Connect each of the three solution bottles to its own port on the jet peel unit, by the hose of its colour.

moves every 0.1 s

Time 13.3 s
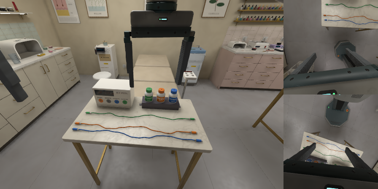C534 R511543325500600500401500489128e594491315 L409544306501600500599499511128e368480231 E494534

R501499499 L501499499
B501500496
B504500486
B507500471
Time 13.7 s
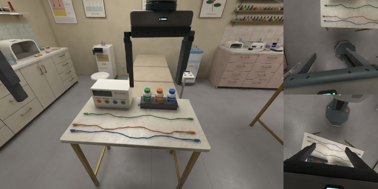C534 R511543325500600500401500489128e593491316 L409544306501600500599499511128e369480230 E494534

B511500457
B515500445
B517499435
B519499428
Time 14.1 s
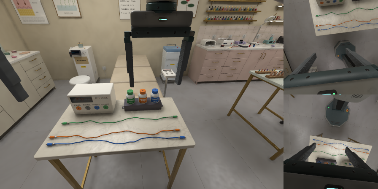C534 R511543325500600500401500490128e592491317 L409545306501600500599499511128e369479227 E494534

B520499424
B520499424
B519499426
B517499431
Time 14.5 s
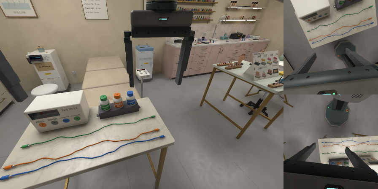C534 R511543325500600500401500489128e591491316 L409545306501600500599499511128e368480226 E494534

B516499438
B513499449
B510500462
B506500476
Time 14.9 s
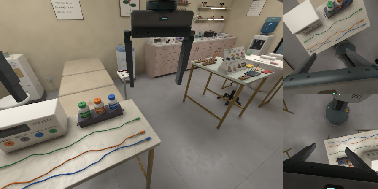C535 R511543324500600500401500489128e593491315 L409544305501600500599499511128e368479229 E494534

hold
hold
hold
hold
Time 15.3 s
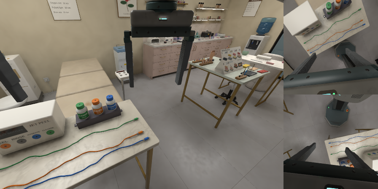C534 R511543325500600500401500489128e594491315 L409544306501600500599499511128e369480231 E494534

hold
hold
hold
hold
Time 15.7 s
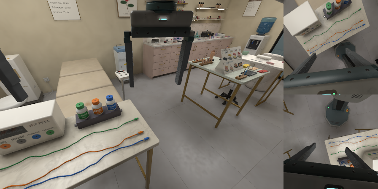C534 R511543325500600500401500489128e594491315 L409544306501600500599499511128e368480231 E494534

hold
E510501
E535505
E569510
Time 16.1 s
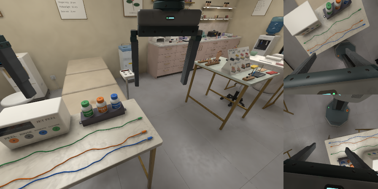C535 R518543324500600500400500497128e600491308 L415544312501600500600499504128e369479240 E498535

E601515
E619517
E619517
E599514
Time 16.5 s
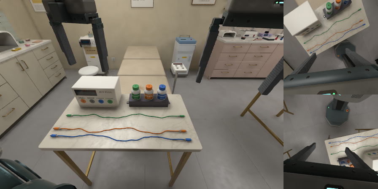C539 R560541306500600500409500542128e626490255 L462543343501600500591499458128e389478299 E525539

E565509
hold
hold
hold
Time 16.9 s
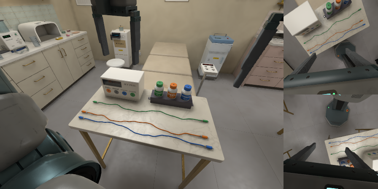C540 R572541295500600500418500557128e628489234 L482542347501600500582499443128e402477317 E535540

hold
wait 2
R504511507500504500460 L491510506500494500460e492513512
R508522516500508499460 L482521513501487500460e484523516
R511534526500512499460 L473533521501481500460e478528516
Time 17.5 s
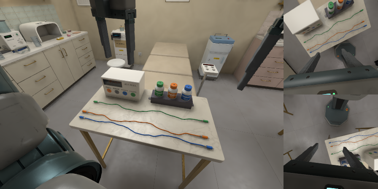C540 R573544298500600500420500560092e628490236 L479545350501600500586499448088e400481320 E535540

R511539531501513498460 L469537525502478501460e479525510
R512541531501514498460 L468539526502477501464e480523507
R513541530502514498476 L468538525502476501500
R514541530502514498500 L468538524502477501500
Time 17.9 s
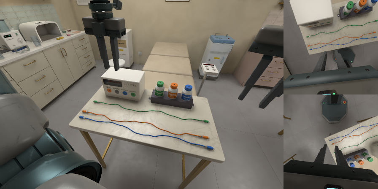C540 R577558308502600500431502572034e629495242 L469559359500600501596500473034e392490322 E535540

R514541530502514498500 L468539524502477501500
R514542531501514498500e498518524 L467540525502477501500
R514542531501514498500e497518524 L468540525502476501500
R514542530501514498500e496519524 L467539525502476501500
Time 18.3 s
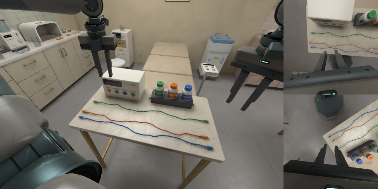C540 R582573320505600500445503583034e628502251 L458573368499600502600501502034e385498324 E535540

R513542530502514498500e496520524 L468539524502476501500
R513542529502514498500e495522525 L468539524502477501500
R513542529502514498500e495523525 L469540524502477501500
R513543529502514498500e493524526 L469541524502477501500
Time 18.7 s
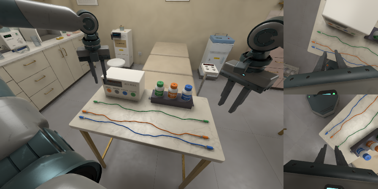C540 R587588331507600500460503591034e627509259 L447588377497600503595502530034e380506325 E535540

R513543529501514498500e492525526 L469541524502477502500
R513543529501514498500e491526526 L469541523502477502500
R512543528502514498500e491527525 L470541523503477501500
R512545527502514498500e490529525 L470542522503477501500
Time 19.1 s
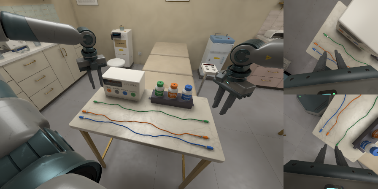C540 R591603341509600499476503597034e624518268 L436603385495600503583503555034e378513328 E535540

R511545526502514498500e489530525 L471543521502476501500
R511545525501514498500e488532524 L472544521502476501500
R511545523501514498500e487532523 L473545520502477501500
R510543520502514498500 L476543518502477501500
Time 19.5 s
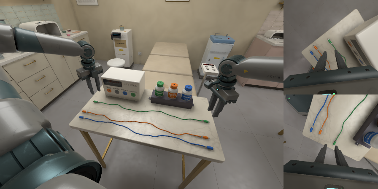C540 R595620350511599498493502600034e620528276 L426619393493600503564502577034e378521332 E535540

R508539516502514498500 L479540515502477501500
R505532511502514498500 L485534510503477501500
R504525506501514498500 L490527506503477501500
R502518503501513498500 L494520503502478501500
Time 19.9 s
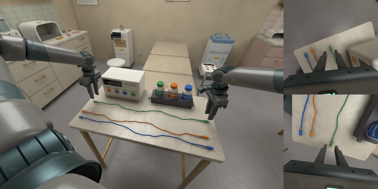C540 R597632355513599497510501599034e617536281 L420632398491600503540501592034e378528335 E535540

R501513501501512499500 L497514501502481501500
R501509500501508499500 L498510500501487500500
R501506499 L499506499501493500500
hold
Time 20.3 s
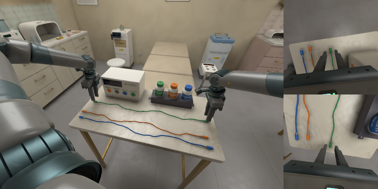C540 R597636356514599497521500598034e615539283 L419637399490599502522500597034e379530337 E535540

R500501499 L500500498
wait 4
R500499498
L500498498
L500497497
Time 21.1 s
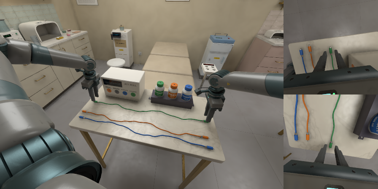C540 R597637356514599497521500598034e615539283 L419637399490599502522500598034e379530337 E535540

hold
hold
hold
R500508499501501500500 L500507498
R499516498501502500500 L501516497500501500500
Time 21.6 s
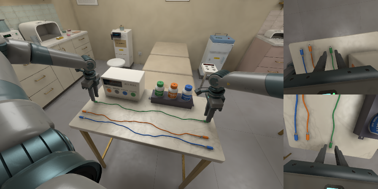C540 R598637356514599497522500598034e616540283 L419637398490599502522500598034e379530337 E535540

R499520498 L501520497
R499517499500502500500 L501517498501501500500
R499512499 L500512499
R499509498 L500508498
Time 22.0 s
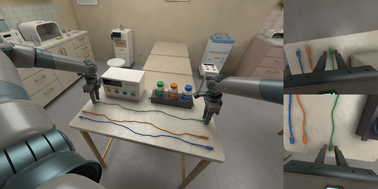C540 R597644356514599497524500597034e615544284 L420644398490599502523500597034e379534339 E535540

hold
hold
hold
R501499499500500500466 L500499498500500500466
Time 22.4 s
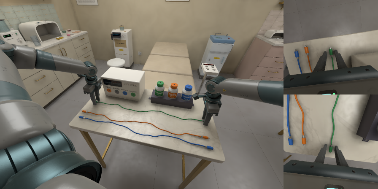C540 R597645356514599497524500597034e615545284 L420645398490599503523500597034e379535339 E535540

hold
hold
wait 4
R500499498
R500498497
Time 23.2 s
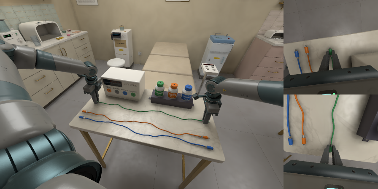C540 R597645356514599497524500597012e615545284 L420645398490599503523500597012e379535339 E535540

hold
hold
hold
R497485501503501506500 L501487498500506500500
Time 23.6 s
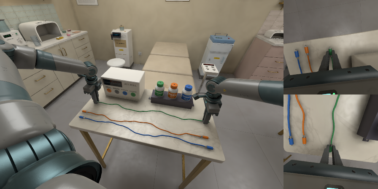C540 R597645355514599497524500597012e615544284 L420645398490599503523500597012e379535339 E535540

R492471504505502512500 L504476498500513500500
R485458509508503517500e519488484 L510465496500519501500
R478455513508504520500e516491485 L518461494500521501500
R471456518509504521500 L526465492500522501500
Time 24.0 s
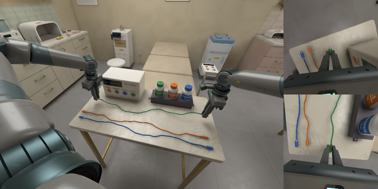C540 R591632359494600505528497596012e621540279 L424634397490599505544500590012e379530337 E535540

R467459523509504521500 L533471492499522500500
R464463525509503521500 L537478490499522500500
R462465527509503521500 L541483489499522499500
R460466528509503521500 L543487489500523499500
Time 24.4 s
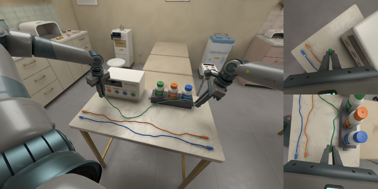C540 R579619368470594516533495594012e624542276 L437627394491599507566500575012e383524339 E535540

R459468529510504521500 L544490489500523499500
R458470529510504521500 L545493490500523500500
R458472530510504521500 L546496490499523500500
R457473531509504521500 L546499491499522499500
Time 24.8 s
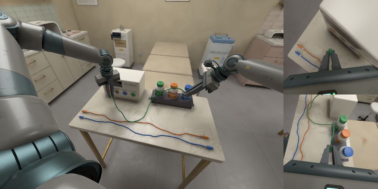C540 R564609379449582528539493592012e623547278 L452625391493599509584501554012e392519344 E535540

R456474531509504521500e487524513 L546500491500522499500
R456475531509504521500e485525514 L545502493500522499500
R456476531510504521500 L545503494500523499500
R457478531510504521500 L544506496499523499500
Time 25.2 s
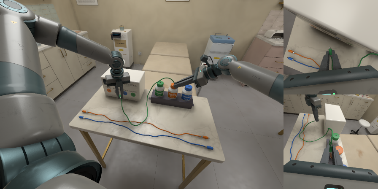C540 R549600391433563538545494589012e618555282 L468626389496599510596501529012e403515350 E535540

R458481532510504521500 L540507499500523499500
R460485529509504521500 L533508502500522499500
R465489525509504521500 L526507504500522499500
R473494519510504521500 L518507505500522500500
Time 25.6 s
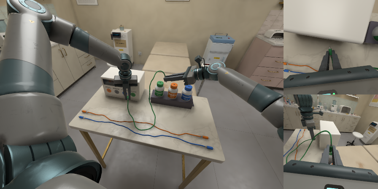C540 R535596401421541546549497587012e611568286 L479629390499599510600500502012e413514355 E535540

R480497514510504520500 L514506505500522500500
R487501509509504519500 L509505504500521500500
R492502505508503517500 L506504504500519500500
R496504502505502512500 L503503503500513500500
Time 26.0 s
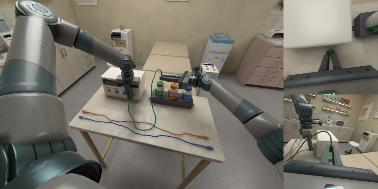C540 R531597405417518553553499585012e606585286 L482632392502599510597501478012e416516357 E535540

R499503500503501507500 L502502503
hold
R500500498
hold
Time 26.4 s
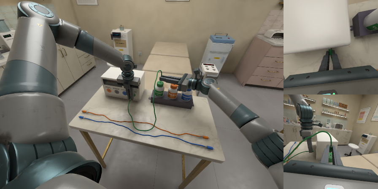C540 R531598405417514553554500584012e604590285 L482632393502599510597501474012e416517358 E535540

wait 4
R500498498
hold
R499498498
hold
R500498498
hold
hold
R501504501 L503499504
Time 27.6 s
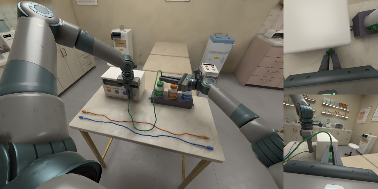C540 R530598405417514553554500584012e604590285 L482632393502599510597501475012e416517358 E535540

R501509503500501500500 L505499509500500498500
R500514503499501499500 L506499512499500491500
R500515501 L505499511498500484500
R500513499499500498500 L503499508496500478500
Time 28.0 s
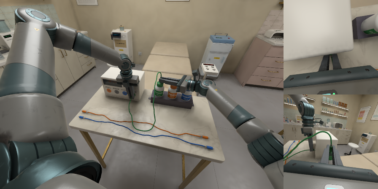C540 R530601407417514554555500584012e602591286 L484632397513599507596489475012e412521358 E535540

R499514499499501498500 L504499510497500476500
R500516500498507497500 L505500510496500476500
R501517501497514498500 L505501510497499479500
R501514500497519498500 L504501508500499492500
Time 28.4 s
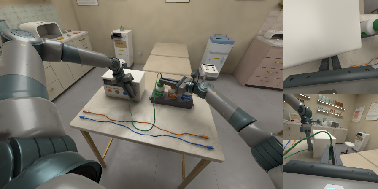C540 R531602408424514563563499577012e605593285 L485632399539592501589462476012e397534355 E535540

R500514499497518499500 L503501508504499507500
R500513498497506498500 L502501508507499519500
R500514498497492498500 L502501508507500522500
R500514498496482498500 L502501507508500522500
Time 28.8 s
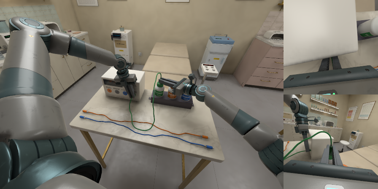C540 R531602408427514567567499574012e609592283 L485632400520598506595482475012e406527358 E535540

R499514498497481498500 L501501507508500522500
R500514498497493498500 L501501507508500523500
R500514499498507498500 L501500507507501523500
R501513499498517498500 L501500507508501523500
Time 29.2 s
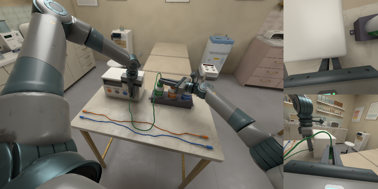C540 R531603408424514563564499577012e604594285 L484632400492599513596511475012e426515362 E535540

R501513499497518498500 L502500507508501520500e553492508
R500513498497506498500 L502500507504501507500e515502504
R500513498497492498500 L502501507500501491500e473513500
R499513498497481498500 L502501507497501480500e445518495
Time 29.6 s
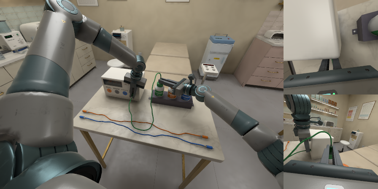C540 R531603408427514567567499574012e608593283 L484632400486598514595518475012e435514364 E535540

R498513498497481498500 L502501507496500476500
R499513498497493498500 L503501507496500476500
R500513499498507498500 L504501508496500476500
R501513499498517498500 L504501508497500476500
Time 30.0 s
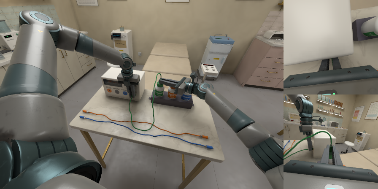C540 R531603408424514563564499577012e604595285 L485632400513599507596489474012e414523360 E535540

R501512499498517499500 L505501508498499478500
R500513499497506498500 L504501508501499491500
R500513499497492498500 L503501509505499506500
R500513499497482498500 L503501509508500518500
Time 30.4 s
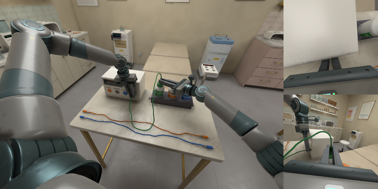C540 R531603409427514567567499574012e609595283 L485632400520598505595482475012e406528358 E535540

R500512498498479498500 L503501509508500521500
R500506497499485499500 L501501505506500515500
R500500497499493500500 L500500501503501507500
R501497498 L500501499
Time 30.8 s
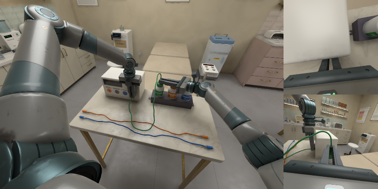C540 R531603407417513554555500584012e599595287 L484632399503600509597499475012e418520360 E535540

R501495498500499500500 L499500497
L500500497501500500500
hold
hold
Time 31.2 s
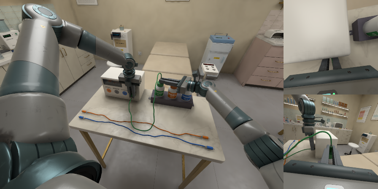C540 R531603406417514554554500584012e600594286 L484632398503599510597499475012e418519359 E535540

R499496497500500500500
hold
hold
hold
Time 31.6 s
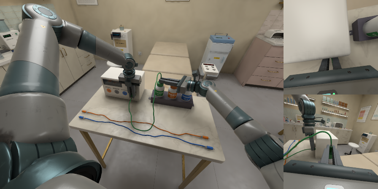C540 R531602406417514554554500584012e601593285 L484632398503599510597499475012e418519359 E535540

R501498498501500501522 L500500497500501500522
hold
L500500498
R500500498500500500500
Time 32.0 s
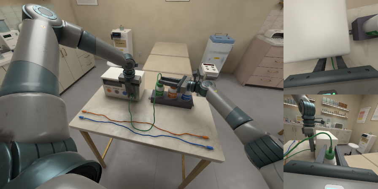C540 R531602406417513554554500584034e600594286 L484632398503599510597499474034e418519359 E535540

R501499497499500499500 L499498498500499500500
R511497489498499494500 L495489491500493500500
R523494479496498489500 L489479484500487500500
R534492468494497484500 L479472478500482500500
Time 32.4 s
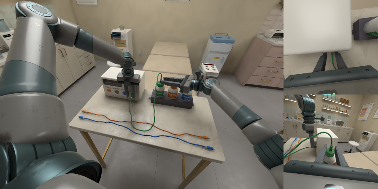C540 R535601402417522552553498585034e606591284 L482628395503599510599499483034e416517357 E535540

R537493461492496481500 L469472475500480501500
R537496456491496479500 L459477476500478501500e459499478
R536499454491496479500 L454482479500478501500
R535503452491496479500 L451488483500477500500
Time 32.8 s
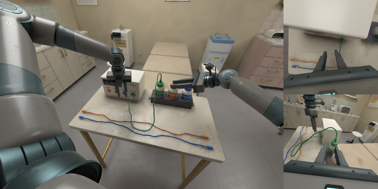C540 R548600388424546546549495587034e622575277 L468621387500599511600499509034e401516349 E535540

R534506450491495479500 L449491484500477500500
R533509449491495479500 L448494485500477501500
R532510450491496480500 L449496486500478501500
R527511456492496482500 L455499489500481501500e461537477
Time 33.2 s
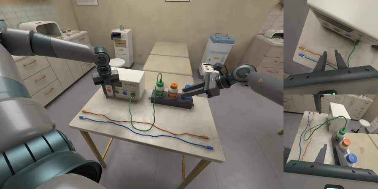C540 R559603371436568536543492590034e633561268 L451619383498599510594499535034e383524339 E535540

R522510463493497485500 L462500491500484501500e467542481
R518510469494497487500 L468501493499487501500e476531484
R518511469494497488500e506479491 L468502493500487501500e485504483
R520515464493497486500 L463503492500485501500e490479479
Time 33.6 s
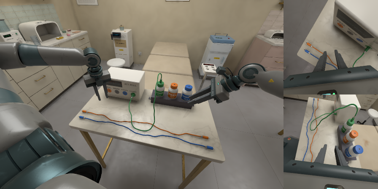C540 R566608360447579529539493592034e638553263 L440620381496600509586499550034e373535332 E535540

R522517460493497484500 L458503490500482501500
R524522456492496482500 L453506489500480501500
R525526455492496480500 L450510490500478501500
R525531455491496480500 L450514491500478501500
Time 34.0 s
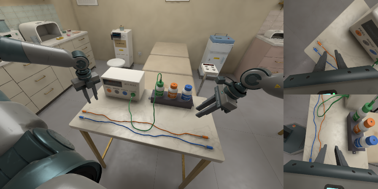C540 R574616346465591520533493594034e640545259 L424623378493599508572500570034e370522323 E535540

R524534457491496479500 L453517492500478500500
R522535462491496479500 L460520492500478500500
R519534468491496479500 L468521493500478500500
R515530477491496479500e480490524 L479520495500478501500
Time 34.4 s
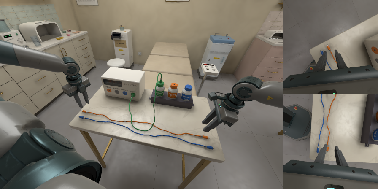C540 R582628333488599508528495596034e639541260 L411630376492600505551500586034e369517318 E535540

R511525484491496479500e474489530 L487517496500478501500
R509518490491496480500e471489532 L493514497500479501500
R507514493492497483500e472492529 L495511498501482500500
R505509496495498488500e480498521 L498508498501488500500
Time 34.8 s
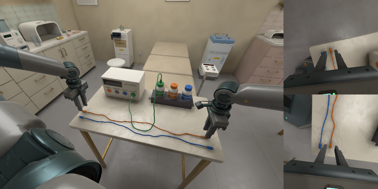C540 R585635330510599498523500597034e630537269 L408636375490599503528500596034e369519319 E535540

R502506497e488500512 L500505498
R501504497 L501503498500498500500
hold
R500500499 L500499499
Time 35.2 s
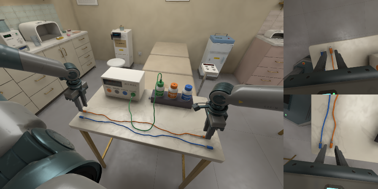C540 R585636330514599497522500597034e628537272 L408637375490600503525500597034e369520320 E535540

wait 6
R501500499
hold
hold
R500499499
hold
R500504499 L501504499
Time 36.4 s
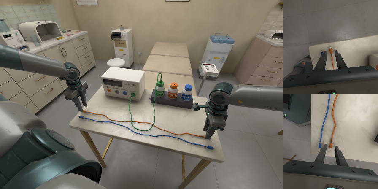C540 R585636330513599497522500597034e628537272 L408637375490600503525500597034e369520320 E535540

R500512500 L502512498
R500519500500501500500 L503518498
R500519500500502500500 L502519499500499501500
R500515499 L501515499
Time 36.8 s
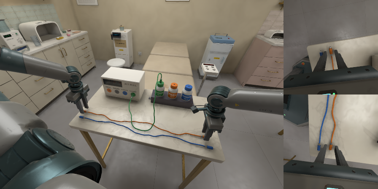C540 R585642330513599497523500597034e627540273 L409642375490599502525500597034e369524322 E535540

R500511499 L500511499
R500507499 L500506498
hold
L500500499
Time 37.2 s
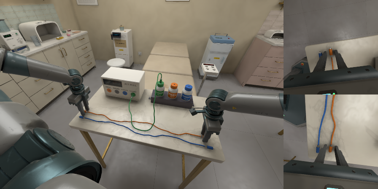C540 R585645330513599497524500597034e627543274 L409645375490599502524500597034e369527323 E535540

hold
R501499499500500500466 L500499499500500500466
hold
hold
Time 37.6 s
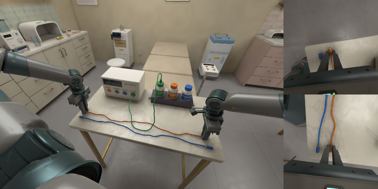C540 R585645330513599497524500597012e627543274 L409646375490599502524500597012e369527323 E535540

R500499498
hold
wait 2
R498486502503501505500 L501490499500506500500
R495472505505502511500 L502482500500513500500
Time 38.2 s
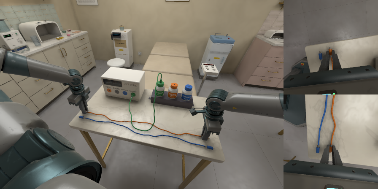C540 R585644330512599497524500597012e628542273 L409645375490599502526500597012e369527323 E535540

R491459512507503517500 L504472502501519500500
R488456519508503520500 L507468504500521500500
R485456527509504521500 L512468508500522500500
R482459533509504521500 L515472512500522500500
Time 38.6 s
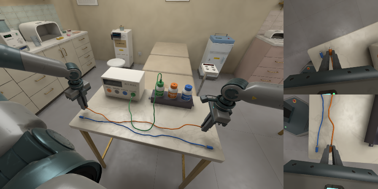C540 R581630337491599506528497596012e635541266 L411635377491599505548500588012e369521321 E535540

R481462536509504520500e506506494 L519477515500522500500
R480464539509503520500 L522480517500522500500
R480466540510504521500 L525485519500522500500
R480468542510504521500 L526489521500522500500
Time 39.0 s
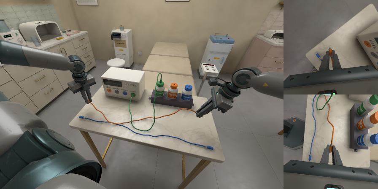C540 R574618350468593517533495594012e636544264 L418628383492599507570500572012e369524323 E535540

R480470543510504521500 L527493523500522500500
R479471544510504521500 L527496523500522500500
R478472545510504521500 L527499523500522500500
R478473546510504521500 L525502523500522500500
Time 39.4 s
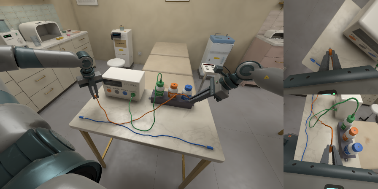C540 R567608366447580528539494592012e634552267 L427627391494599509586500550012e370538329 E535540

R479475546509504521500 L521503522501522500500e506595517
R479477547509504521500 L516505519501522500500e511591514
R479479547510504521500 L514505516501522500500e515571512
R479481546510504520500 L512505513500522500500e515547511
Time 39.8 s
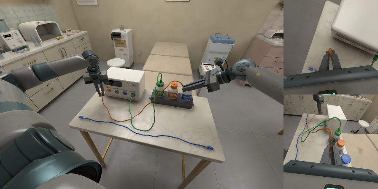C540 R559600382431561538545495589012e628563274 L434628399498599510597500526012e373566334 E535540

R482485542510504520500 L510505511500522501500
R484489536509504521500 L507504509500522500500
R488494528509504521500 L505504507501522500500
R491498520510504521500 L504502506501522500500
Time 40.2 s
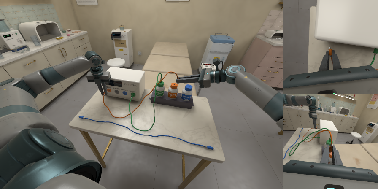C540 R554596396420538547549497587012e618576280 L437630403500599511600500499012e376573336 E535540

R494501512509504519500 L503502504501521500500
R497503507508504517500 L503501503500518500500
R498503503505503512500 L502501502500512500500
R500504501 L501501501500506500500
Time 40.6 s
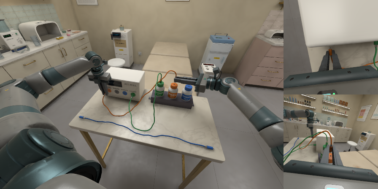C540 R552597400417516553553500585012e614589279 L438631405503599511597500477012e376574337 E535540

hold
L500499499500501500500
L500499499
hold
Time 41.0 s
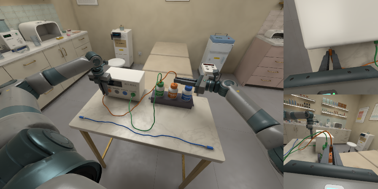C540 R552598400417514553554500584012e613591279 L438632405503599510597500474012e377575337 E535540

hold
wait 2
R499498498
hold
hold
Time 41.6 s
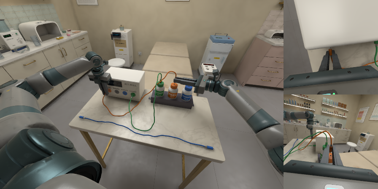C540 R552598400417515553554500584012e613591279 L438632405503599510597500474012e377575337 E535540

hold
R501504499501500501500 L503498503
R502509501 L506498508500499499500
R502514501 L507499511499500492500
R501514501499500499500 L506499511497500485500
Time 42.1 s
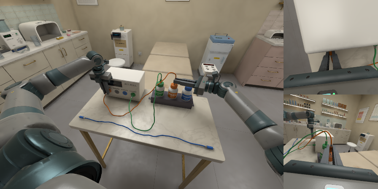C540 R552600401417514553554500584012e611592279 L440632408505599510597497475012e379578339 E535540

R500513499 L504498509496500479500
R500515499498501497500 L504498508496499477500
R500517500498507498500 L504498508497499476500e492502491
R500518500497514498500 L504498508498499479500e494508491
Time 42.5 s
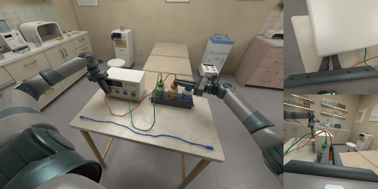C540 R553601403418513556556499583012e612594281 L441632410531595503593471476012e376577337 E535540

R500518500497519498500 L503498508501499492500e499504498
R499515499497518498500 L502498507504499507500
R499515499497506498500 L502499507507499518500
R499515498497492498500 L502499508508499522500
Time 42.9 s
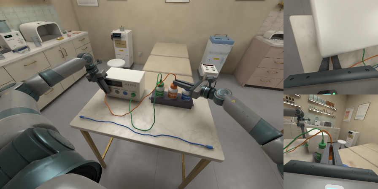C540 R553602403431513571571499570012e619597273 L441632411529596503593473476012e377577338 E535540

R499515498496482498500 L501499508509500522500
R498515498497481498500 L501499508509500522500
R499515498497493498500 L501499508509500521500
R499515499497507497500 L501499508509500521500
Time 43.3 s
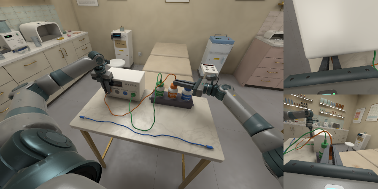C540 R553602403419513557557499582012e611595280 L441632411501599510597501475012e383581343 E535540

R500515499497517497500 L501498509509500522500
R500515499497518498500 L501498509508500519500e521505516
R500515499497506499500 L502498509504500506500e506494507
R499515498497492498500 L502499509501500491500
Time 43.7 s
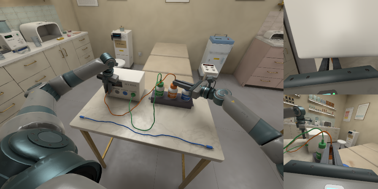C540 R553603403431513571572499570012e618597273 L440632411479597515594524475012e390584349 E535540

R498515498497482498500 L502499509499500480500
R497515498497481497500 L502499509498500477500
R498515499497492498500 L503499509498499477500
R499515499497506498500 L503499509498499477500
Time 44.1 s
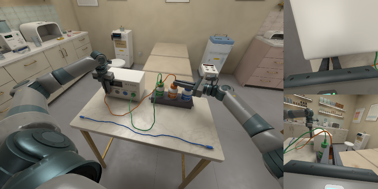C540 R553603403419513557558499582012e611596280 L441632411504600508597499474012e383578344 E535540

R499515500497517498500 L504499509498499477500
R500514499497518498500 L504499509499499479500
R499514499497506499500 L503499509502499493500
R499514498497492499500 L502499509505499507500
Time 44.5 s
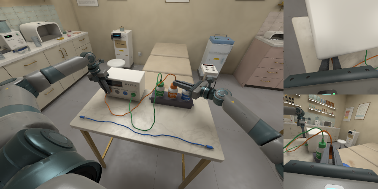C540 R553603404431513571572499570012e619598274 L441632412526596503594475475012e377573339 E535540

R499514498497482498500 L502499509508499518500
R499513498497479498500 L502499509508499520500
R499506497498485499500 L501498505506499514500
R499500497499492500500 L500498500504500507500
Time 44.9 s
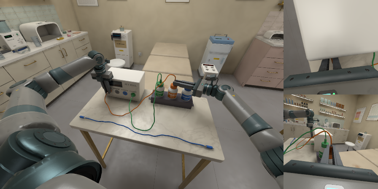C540 R553603403418513555555500583012e609595281 L441632412504600509597498475012e382578343 E535540

R500497497 L499498498502500502500
R500496497500499500500 L499498496
hold
hold
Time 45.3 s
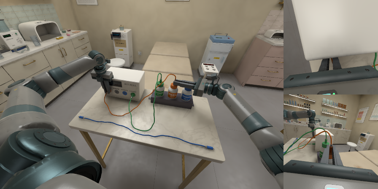C540 R552603401416513553554500584012e610594280 L440632410503599510597500475012e381576341 E535540

hold
hold
hold
hold
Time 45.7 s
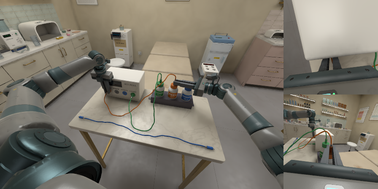C540 R552603401416513553554500584012e610594279 L440632410503599511597500475012e380576340 E535540

R500497498501500500522 L499498496500500500522
hold
hold
R500500498
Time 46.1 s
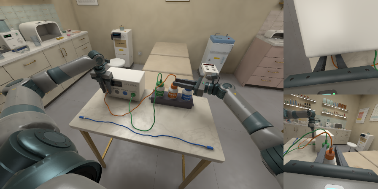C540 R552602401416513553554499584034e610594280 L440632409503599511597500475034e380575341 E535540

R506499493498500498500 L500495496500497500500
R516496484496499492500 L498488490500491500500
R527492472494498486500 L494479482500485500500
R532491461493497482500 L490474474500480500500
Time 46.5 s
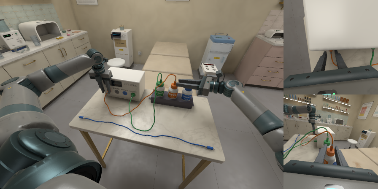C540 R558601395418524551552498585034e616590276 L439628406501599511599500486034e378573339 E535540

R531495453492496480500e545459475 L486474469500479500500
R528499449491496480500 L482478467500478500500
R525502447491496479500 L480482466500478500500
R522505445490496479500 L478486465500478500500
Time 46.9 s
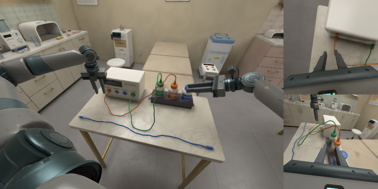C540 R568601379425549544548495587034e633576266 L433621395498599511599500513034e370554332 E535540

R520508443491496479500 L477489464500478499500
R518510442491496480500 L476493464500478499500
R516513442491496480500 L475497465500478499500
R514515443490496480500 L475500465499478500500
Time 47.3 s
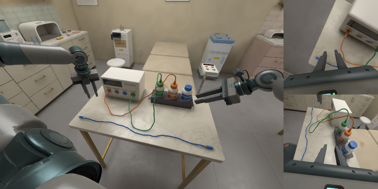C540 R574605359438570536543493590034e642564256 L424619383496599511592500539034e366530322 E535540

R513519444490496479500 L475504465499478500500
R512521445490496479500e509467485 L475507466500478500500
R512524445490496479500e507472487 L475511467500478500500
R512526446490496479500e504475491 L476515468500478500500
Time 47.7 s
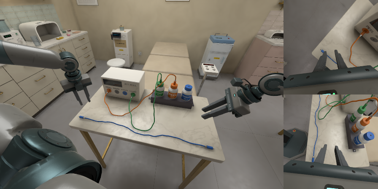C540 R578612341456587524538493592034e647553249 L416622372493599509579500562034e365518313 E535540

R511529448490496480500e501481496 L479519472500478500500
R510532451491496480500 L483521477500478500500
R509535456491496480500 L487520484500478500500
R509536462491496479500 L492519488500478500500
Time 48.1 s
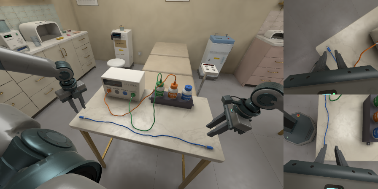C540 R581624324478597513532495595034e647547248 L410630365491599507559500581034e365515310 E535540

R508533470490497479500 L495517492500478500500
R508527479490497479500 L497514494500478500500
R507521486491497480500 L498511496500479500500
R506515491492497481500 L498508497500480500500
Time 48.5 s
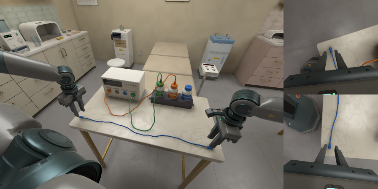C540 R584634317502600501528498596034e642544257 L409635363490599504536500593034e365518312 E535540

R505511494494497485500 L500506498500484500500
R503508496496498491500 L500504498
L501502498501496500500
R500502498 L500500498
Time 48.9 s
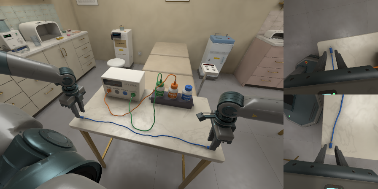C540 R585637316513599497525500597034e636543264 L409637363490599503525500597034e365519313 E535540

hold
R500500499 L500499499
hold
hold
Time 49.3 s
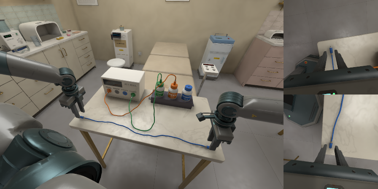C540 R585637316513599497525500597034e636544264 L409637363490599503525500597034e365519313 E535540

hold
hold
L500499499
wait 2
R500508499 L501508500
R500516499e497509505 L502516500499501500500
R500520499e496509506 L502521500
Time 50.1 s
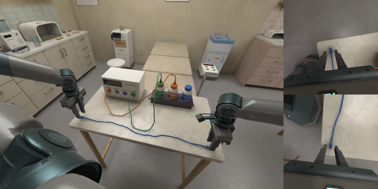C540 R585639316513599497525500597034e636545265 L409639363490599503525500597034e365521315 E535540

R500517499500500499500e496509506 L501518500
R500512499 L500513499500501500500
R500509498 L500508498
R500505498 L500504498
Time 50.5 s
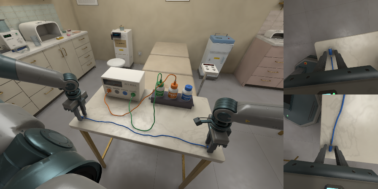C540 R585645316514599497525500597034e635547266 L409645363490599502526501596034e365525317 E535540

hold
hold
R500499499500500500466 L500499499500500500466
hold
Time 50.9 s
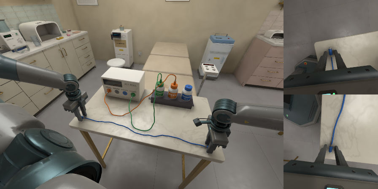C540 R585645316514599497525500597019e635548266 L409645363490599502527501596016e365525317 E535540

hold
hold
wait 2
R498486502503501506500 L502487500501506500500
R497472506505502511500 L505475501501512500500
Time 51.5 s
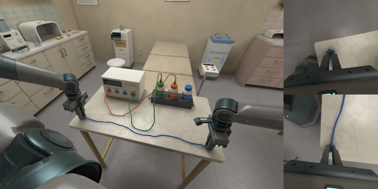C540 R585643317511599498526499597012e636548265 L409644363490599503530500595012e366525316 E535540

R495459514508503517500 L511464503500518500500
R495455522509504519500 L519462506500520500500
R494456531509504521500 L526465510500522500500
R493459537509504521500 L532472514500522500500
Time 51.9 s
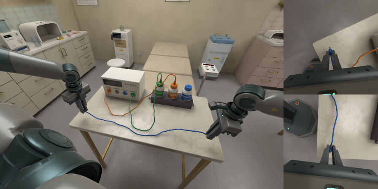C540 R582628326488599508531496595012e642546256 L416631367491599506552500585012e366520315 E535540

R493462541509503521500e507506490 L537478516499522500500e501526519
R493464544510503521500 L540484517499522500500
R493466546510504520500 L542488518500522500500
R493468547510504520500 L542492518500522500500
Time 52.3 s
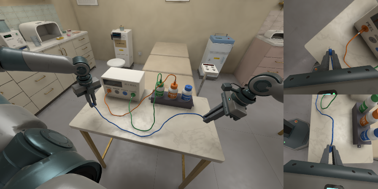C540 R580616341465592519536494593012e644549253 L430626373492599507573501568012e366531322 E535540

R493470548510504520500 L543494519501522500500
R494471549510504521500 L542497520500522500500
R494473550510504521500 L542499520500521500500
R494474550510504521500 L542501521500521500500
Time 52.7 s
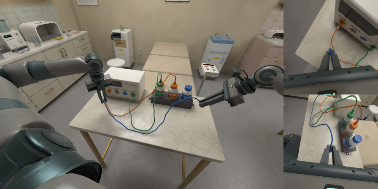C540 R578607358445578530541494591012e642556256 L444625380495600508588501547012e371556333 E535540

R494476551510504520500 L541503522501522500500
R495477551510504520500 L541504522501522500500e541557530
R495479552510504521500 L539506522501522500500e538534527
R495481551510504521500 L536506522500522500500e533519524
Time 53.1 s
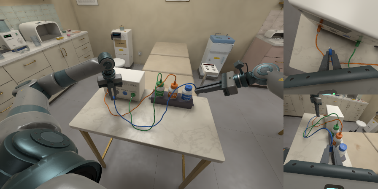C540 R576599377429558540546495589012e636566264 L458627388497599510598501522012e384579343 E535540

R495485548510504521500 L529507520500522500500e526509519
R496489542510504520500 L522507517500522500500e519505514
R496494533509504520500 L515507514501522500500e512505508
R497498524509504520500 L511506511501522499500
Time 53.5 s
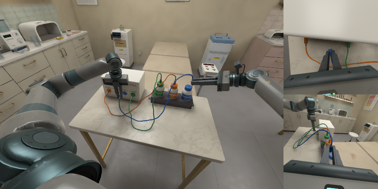C540 R574596391420535548551497586012e626577273 L466630394500599510600501495012e391581349 E535540

R498501515509504519500 L507505508501520499500
R499503508508504518500 L505504506500518500500
R500503503506503512500 L503503504500512500500
R499503501 L503502503
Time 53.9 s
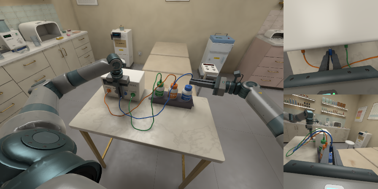C540 R574597395417515554554500584012e621588273 L467632397502599510597500475012e393582349 E535540

hold
R499500499500500501500
hold
hold
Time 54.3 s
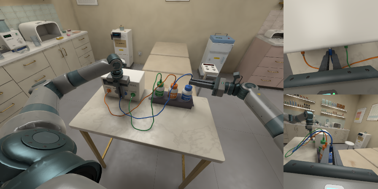C540 R574598395417514554554500584012e620590274 L468632397503599510597500475012e393583349 E535540

hold
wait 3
R500498497
hold
hold
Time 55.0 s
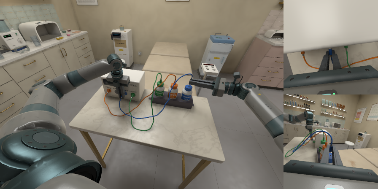C540 R574598395417514554555500584012e620590273 L468632397503599510597500475012e393583350 E535540

hold
R500504500 L504498504500501500500
R501510502 L507498508500501499500
R501515502499500499500 L508499511499501492500
R501516501499500498500 L507499511497501485500
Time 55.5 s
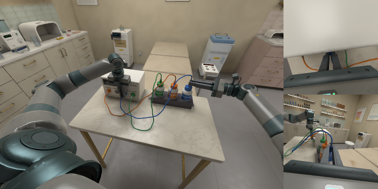C540 R574601396417514554554500584012e618591275 L470632400505599509597498474012e395584350 E535540

R499513499 L504499509496500479500
R499514499499501497500 L504498510496499477500
R500515500498507498500 L504499510497499477500
R501515501497514498500 L504499510497499480500
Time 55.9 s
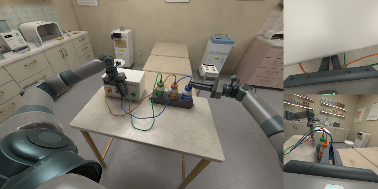C540 R575602397419515556557499582012e619592276 L471632402530595501592471474012e387581346 E535540

R500515500497519499500 L503500508501499492500
R500512499498518499500 L503500508505498507500
R500511499498507499500 L502500509508499518500
R500511499498493499500 L503500509508499522500
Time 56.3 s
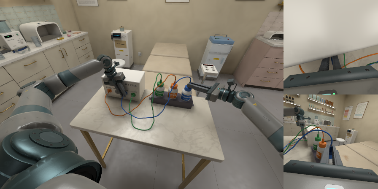C540 R575604398431515571571499570012e626597266 L471632403529596503593473475012e388582347 E535540

R500511499497483499500 L502500509508500521500
R500511499498481498500 L502500509509499521500
R500511500498493497500 L502500509509500521500
R500512500498507497500 L501500509509500522500e531498520
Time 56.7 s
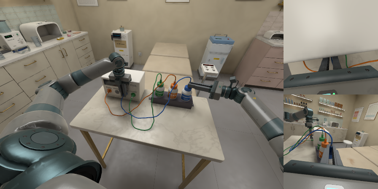C540 R575604398419514557558500582012e619593275 L471632403502600509596501474012e399585354 E535540

R501512500498518497500 L501500509509500522500e529490520
R502512500498519498500 L502500509509500519500e526483519
R501512500497507498500 L502500509505500506500e506482508
R501513499497493498500 L502500509501500491500e485484496
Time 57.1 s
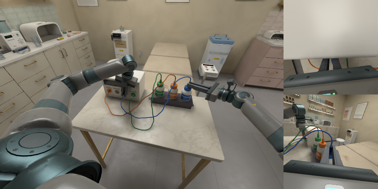C540 R574603398431514571571499570012e626597266 L470632404478596516593525475012e407581361 E535540

R500513499497483498500 L502500509498501480500e469488486
R499513499498482498500 L502501509497500477500e465490482
R500513500498493497500 L503500509497499477500
R501513500498507497500 L503500508497499477500
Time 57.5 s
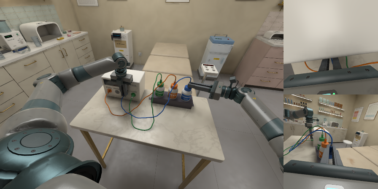C540 R575604398419514557558500581012e619594275 L471632404503600509596500473012e397577355 E535540

R501514500498517497500 L504500508497499476500
R502514500498519498500 L504500508498499479500
R501514500498507498500 L503500508501499492500
R501514499497493498500 L502500508505499507500
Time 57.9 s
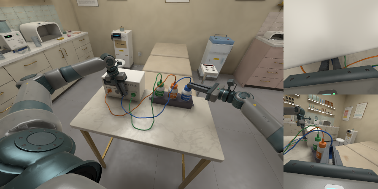C540 R575604398431514571572499570012e626598266 L471632404526596503593476474012e388574350 E535540

R500514499497482498500 L502500509507499518500
R501513499498480498500 L502500508508499521500
R501507498499486499500 L501500505506500515500
R501500499499493499500 L500499500503500507500
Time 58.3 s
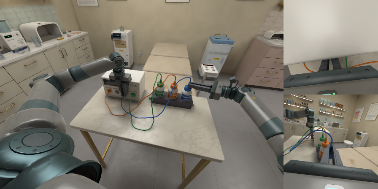C540 R574604397418514555556500583012e617593277 L471632404504600509597499474012e396577355 E535540

R501498499500498499500 L499499498
R501496499500500500500 L499499497
hold
hold
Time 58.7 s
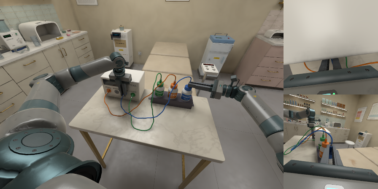C540 R574603396417514554554500584012e617592275 L470632402503600509597500474012e395576353 E535540

R500496497
hold
hold
hold
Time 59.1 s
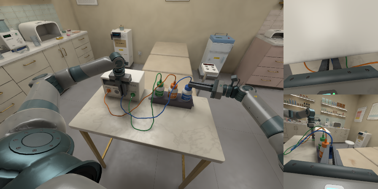C540 R574603396417514554554500584012e617592275 L470632402503599510597500474012e395576352 E535540

R500497498500500500522 L499499497500500501522
hold
hold
hold
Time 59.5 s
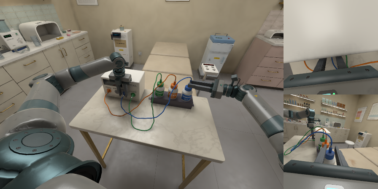C540 R574602396417515554554500584034e618591275 L470632402502600510597500474034e395576353 E535540

R502500497 L501497498
R513492490 L499484490
R525483482 L496467481
R535471475 L494451475
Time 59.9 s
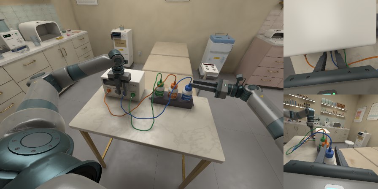C540 R579599393417515554555500584034e621591272 L469626398502599510597501474034e394575352 E535540

R538463472 L494443473
R537457473 L494440475
R535455476e523476485 L494440477e500481503
R529458480e518477489 L495446481e500478504
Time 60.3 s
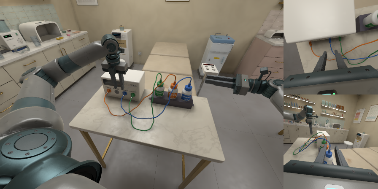C540 R592585385417515554555500584034e630585265 L467605390502599510597501474034e391568352 E535540

R522464484e513480493 L496455485e500477503
R513477490e506488497 L498472490e501484502
Re501493501 L499486495
hold
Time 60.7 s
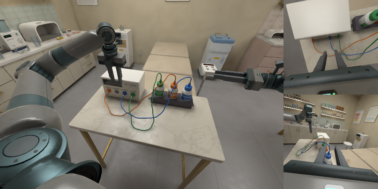C540 R597578382417515554554500584034e634579263 L466596388502599510597501474034e391561352 E535540

hold
hold
R500499497
hold
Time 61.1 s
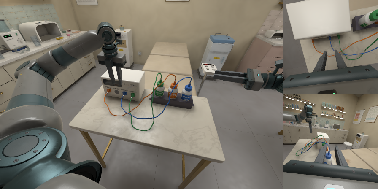C540 R597578382417515554554500584034e635579263 L466596387502600510596501474034e391561352 E535540

L501499498
hold
hold
hold
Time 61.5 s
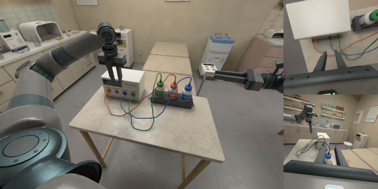C540 R597578382417515554554500584034e635580262 L466596387502600510596501474034e391561352 E535540

hold
hold
hold
hold
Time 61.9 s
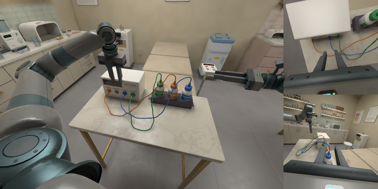C540 R597578382417515554554500584034e635580262 L466596387502600510596501474034e391561352 E535540

done
